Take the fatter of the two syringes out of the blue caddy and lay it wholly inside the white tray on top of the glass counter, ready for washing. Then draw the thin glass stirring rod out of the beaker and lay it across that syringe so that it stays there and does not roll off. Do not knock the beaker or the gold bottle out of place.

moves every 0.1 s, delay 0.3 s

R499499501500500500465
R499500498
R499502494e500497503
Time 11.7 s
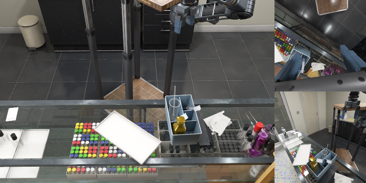C546 R555679535500600500569500572094e630663559

R498505486499501500500e500492506
R497509478498501500500e498497500
R497514468498502499500
R496518459497502499500
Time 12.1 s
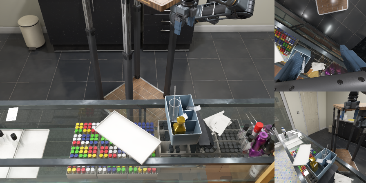C546 R555680533500600500569500572093e629663559

R496520455497502500500
R495520454497502500500
R495520453496502499500
R495520453496502499500
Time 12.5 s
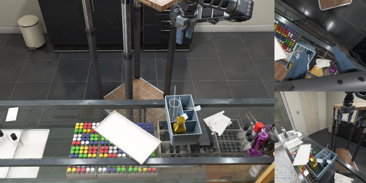C546 R554687517501600497571502570059e627664555

R496521453496502500500
R496520453497503500500
R496520453497503499500e484511484
R495520453496502499500
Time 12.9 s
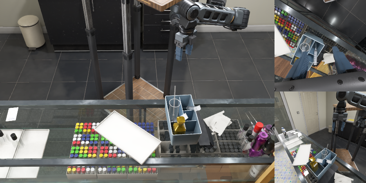C546 R553696497501600493573504568059e622671546

R496520454496502499500
R496520453496502500500
R496522454496502500500
R496524457497502499500
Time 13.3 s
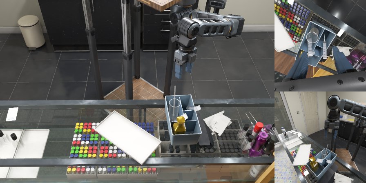C546 R551706476502599489576506565059e615677539

R497526466497502499500e483514488
R498527477e491512493
R500522488
R499515495
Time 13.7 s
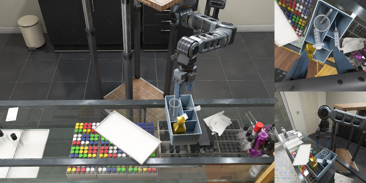C546 R550717457502599486578507563059e605683531

R499507500
R499501501
hold
hold
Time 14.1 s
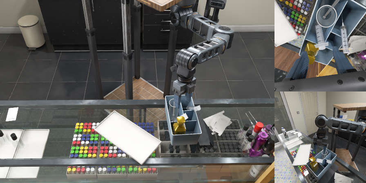C546 R550726451502599484578508562059e603688529

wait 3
R500497503
hold
R500497502
hold
hold
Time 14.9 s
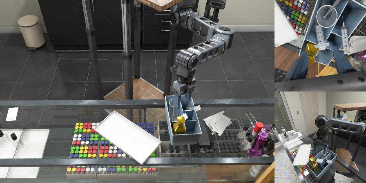C546 R550726452502599484578508562059e603689529

R500502501499500500500
R500508501
R500517501498499500500
R500523500
R501525498498499500500
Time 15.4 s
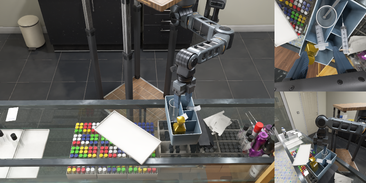C546 R550726452502599483578509562059e603689529

R501525497e503512499
R501521498
R500516499
R500511499
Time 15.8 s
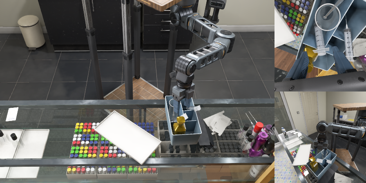C546 R551736451503598481577510563059e606695529

R500507499
R500503500
hold
hold
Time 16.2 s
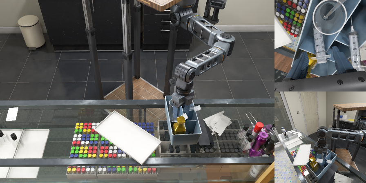C546 R551744450503598481577510563059e606699529

R499498501500500500493
hold
hold
hold
R500498502500500499493
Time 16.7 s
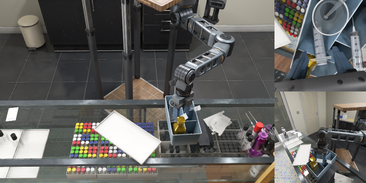C546 R551745449503598481577510563059e606700529

hold
R500498501500500500493
hold
hold
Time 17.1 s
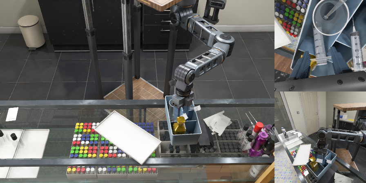C546 R551745449503598481577510563049e606699529

hold
R500493501
R500487501
R499478502
R499469502
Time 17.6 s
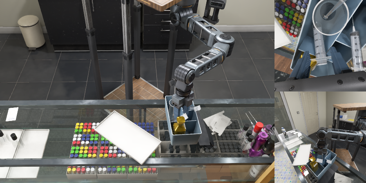C546 R551745449503598481577510563049e606699529

R499458501e493475501
R498453501
R490454504501504498500
R480462508502508497500
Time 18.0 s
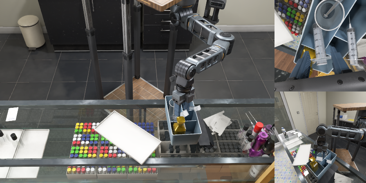C546 R551737449503598481577510563049e605695529

R468478511503512495500
R459494514505515493500e467492492
R455503515505516492500e463494491
R457504514505516493500
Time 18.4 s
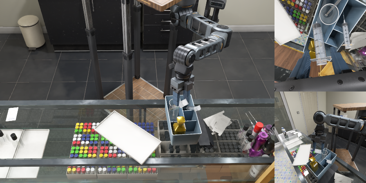C546 R547719451504598482581507558049e598685528

R461504513505516494500
R464504511506517493500
R469505509505517493500
R474505508505517493500
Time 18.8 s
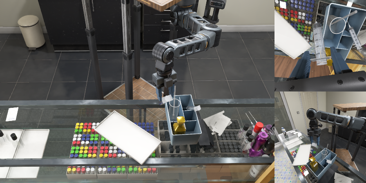C546 R529719456511599488592494538049e583682524

R479506506505516493500
R481506504505516493500
R484507503505517493500e473500500
R486507503505517493500
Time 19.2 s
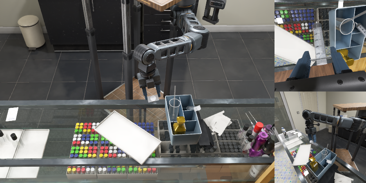C546 R515722459519598493598482512049e568684522

R488506502505516493500
R489507500505516493500
R491508500505517493500
R493508500505517493500
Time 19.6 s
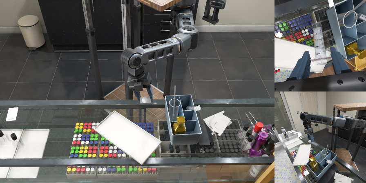C546 R508726460528596495595472486049e557684522

R493507499505516493500
R492507499505516493500
R492508499505517493500
R493508498505517493500
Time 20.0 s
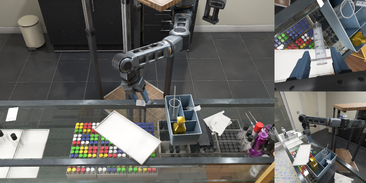C546 R504730459536593495585465461049e548687523

R493508498505517493500
R492507499505516493500
R492507499504516493500
R492508498505517493500e486503505
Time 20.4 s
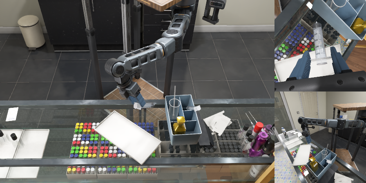C546 R500734458544589493568461438049e539690524

R493508498505517493500
R492507498505516493500
R492508498505517493500
R492507498505517493500
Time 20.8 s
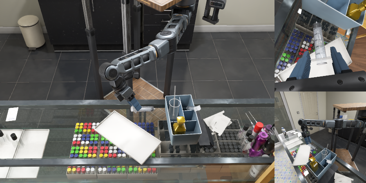C546 R497739456551585488546461420049e532692525

R492507498505517493500
R492507498505516493500
R492508498505516493500
R492508498505517493500
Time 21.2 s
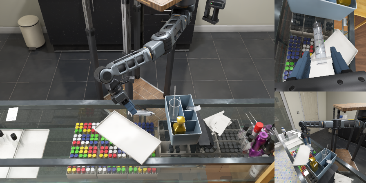C546 R494743455556581481521464409049e527695527

R491508498505517493500
R491507498505517493500
R491507498505517493500
R491508498505516493500e496501503
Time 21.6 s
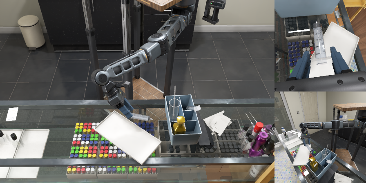C546 R490747453558577473493471404049e524698528

R491508498505516493500
R491507498505516493500
R491508498505517493500
R491508498505516494500
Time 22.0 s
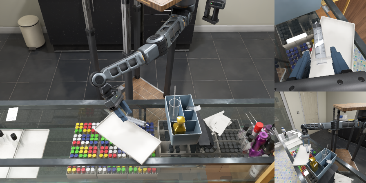C546 R486751452558573464467481407049e522700529

R492507498504514494500
R493505499504512495500
R495502500503508497500
R498500500501505498500
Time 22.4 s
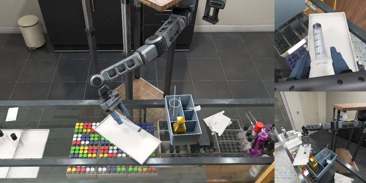C546 R483756450556570456444493417049e521701529

hold
hold
hold
R500502501
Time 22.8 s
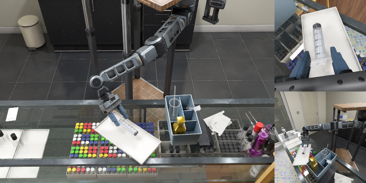C546 R480758449554569452433500425049e521702529

R500507501
R500511501500499500500
R500512501
R500510501
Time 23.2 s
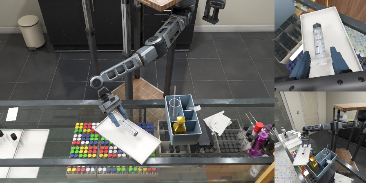C546 R480759449554569452433500426049e521703529

R500506501
R500502502
R500500502
hold
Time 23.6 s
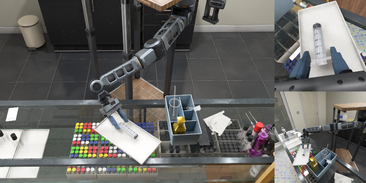C546 R480764449554569452434500425049e520706529

hold
R500499501500500500513
hold
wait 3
R500497502
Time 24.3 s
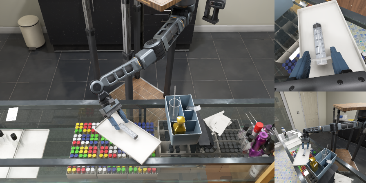C546 R480765449554569452434500425049e520707529

hold
hold
hold
R499493502
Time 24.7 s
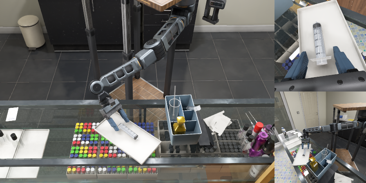C546 R480765449554569452434500425062e520707529

R498487504
R498476507501501501500e506482498
R501469509503502502464e514473496
R514467511507503506500
R527471513511506509500
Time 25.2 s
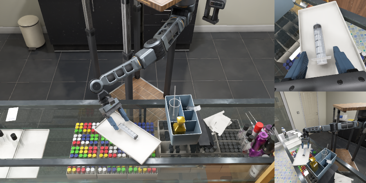C546 R480763449554569452434500425062e520706529

R536474513513507510500
R537478513514508511500
R538479513514507511500
R539478513514507511500e561485499
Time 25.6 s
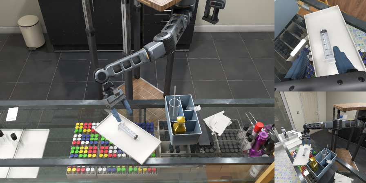C546 R485751453545578456429501429060e535693525

R537478513514508511500e557487503
R538478513514508512500e554492504
R538478514515508512500
R538478514514508511500
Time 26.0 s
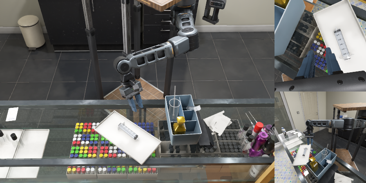C546 R501742459527591468421502438026e562685522

R538477513514508511500
R537477513514507511500e537502509
R537477514514507511500e534503510
R538476514514508511500e529503509
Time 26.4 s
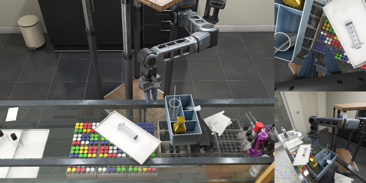C546 R517733464508599485414499449026e585683525

R538476514514508511500
R536477514513508511500
R530486513512507509500
R522495513510505507500e514503506
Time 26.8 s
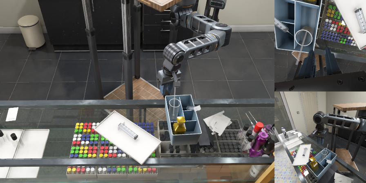C546 R534723470491599506409494458026e600684529

R511503510e511498506
R503506506502501501500e507498505
R498506504e502498502
Re501499501
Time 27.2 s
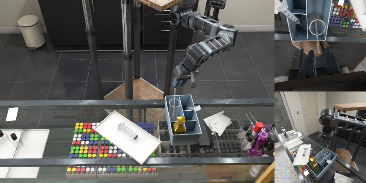C546 R547718475478595524407487466026e608687532

hold
hold
R500498501
hold
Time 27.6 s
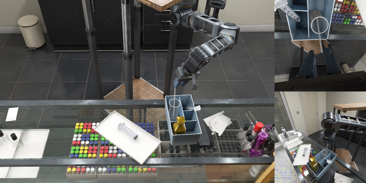C546 R548720477477594526407487467026e610685533

R499500501
R497504501
R496509502501500500500
R494514503
R494516504501500500500
R495516505
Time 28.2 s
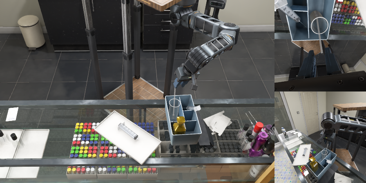C546 R547721477477594526407487467026e610686533

R496514505
R497510504e503504501
R498505504
R499501503
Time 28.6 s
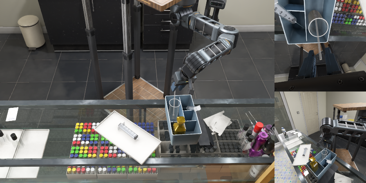C546 R545728478477593528407487467026e610691532

hold
hold
R499498501500500500493
hold
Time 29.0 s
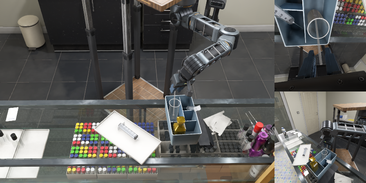C546 R544732479477593528407487466026e611692532

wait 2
R500498501500500500493
hold
R500498501500500500496
hold
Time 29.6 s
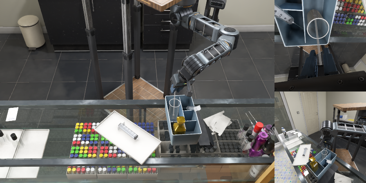C546 R544732479477593528407487466019e611692532

R499499501500500500497
hold
hold
R500499502500500500504
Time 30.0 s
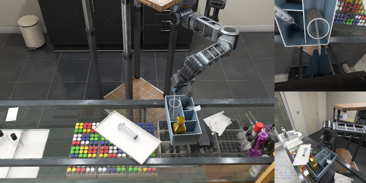C546 R544732479477593528407487466006e611692532

hold
hold
hold
hold
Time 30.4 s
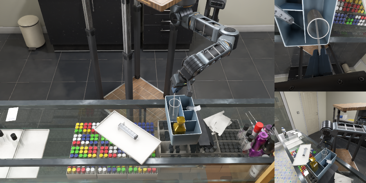C546 R544732479477593528407487466005e611692532

hold
R499494502
R499487503
R499477504
R500468505e498481504
R500458507
R499452508499500500500
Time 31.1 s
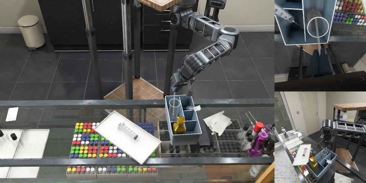C546 R544730479477593528407487466005e611691532

R496455507496501499500e494475505
R492463504493503499500e495476506
R488481500488505499500e498484505
R485497497484506498500
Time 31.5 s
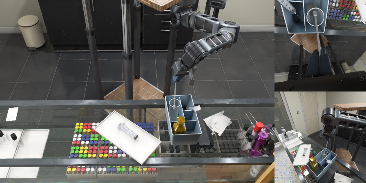C546 R544713481477593527407487466005e609682534

R484505496483507498500
R482507496482507498500
R481511495482506499500
R478514495482506499500e503501501
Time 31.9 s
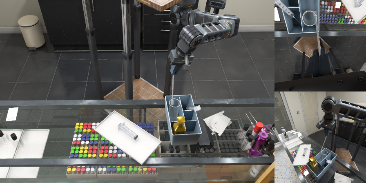C546 R540705481481597513404485475005e608675536

R473522495483507498500e499504498
R469530495483507498500e495508494
R466535494483507498500e492512491
R465536494482506499500e490513490
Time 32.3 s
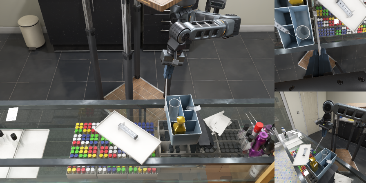C546 R531710478484598488402483489005e610675537

R464538494482506499500e487514489
R464537494483507498500
R465537494483507498500
R465537494482506498500
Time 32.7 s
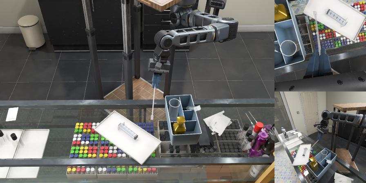C546 R517725475485593465401485503005e606679533

R465536495482506498500
R465535495483506498500
R469531495485506499500
R475525496487505499500e480518492
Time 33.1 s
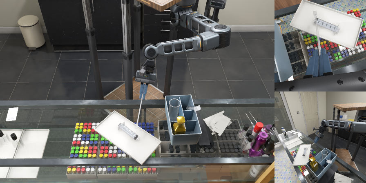C546 R502741472483581444402491516005e597687527

R483516498491503499500e486511495
R489509500495502500500
R495503500
R499500501499500500500
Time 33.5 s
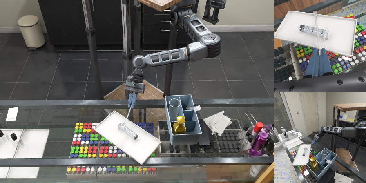C546 R489755469480568429403498526005e587696522

R501498501
hold
R500498501
hold
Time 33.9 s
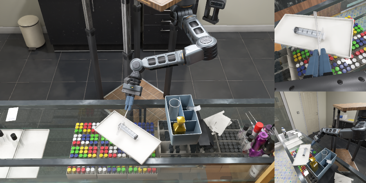C546 R485758469478564426404500528005e584699521

R499500501
R499504501500499500500
R498507501499499500500
R498507501
R498506501
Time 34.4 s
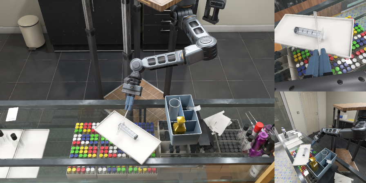C546 R485758469479564426404500528005e584699521

R499505501
R500503501500500501500
hold
hold
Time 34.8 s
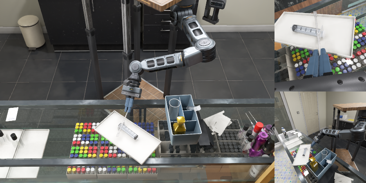C546 R485762468479564426404500527005e583702521

hold
R499499502500500500521
hold
hold
hold
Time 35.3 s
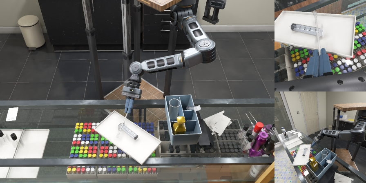C546 R485763468479563426404499527005e583703521

hold
hold
hold
hold
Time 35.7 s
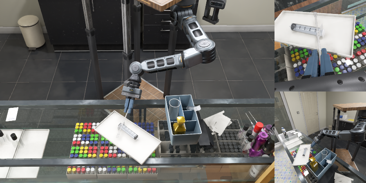C546 R485763469479563425404499527014e583703521

R500496503
R501493506
R503489510
R505483515
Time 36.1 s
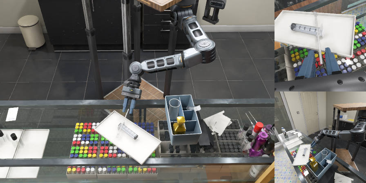C546 R485763469479563426404499527026e583703521

R505477518
R505471519
R504468518
R504468515
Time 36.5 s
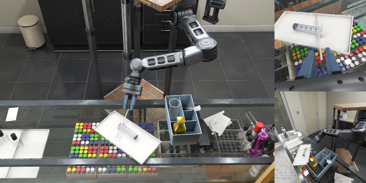C546 R486759472478563426404499527026e585700521

R503474511
R502482508e501484504
R501489505e500491502
Re500496501
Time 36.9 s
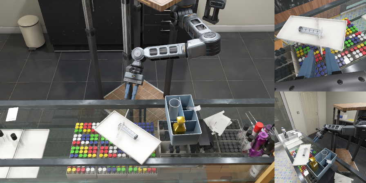C546 R488747480479563426404499527026e588692523

hold
hold
hold
hold
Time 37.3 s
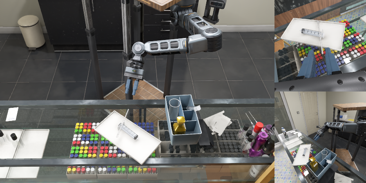C546 R489742482479563426404499527026e588688524

hold
hold
hold
hold
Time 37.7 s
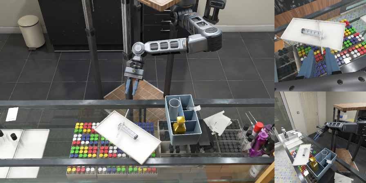C546 R489742481479563426404499527026e588687524

hold
hold
hold
hold
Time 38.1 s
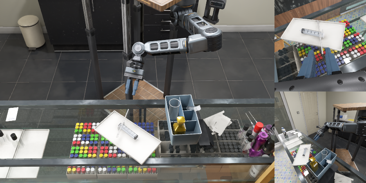C546 R489742481479563426404499527026e588687524

done
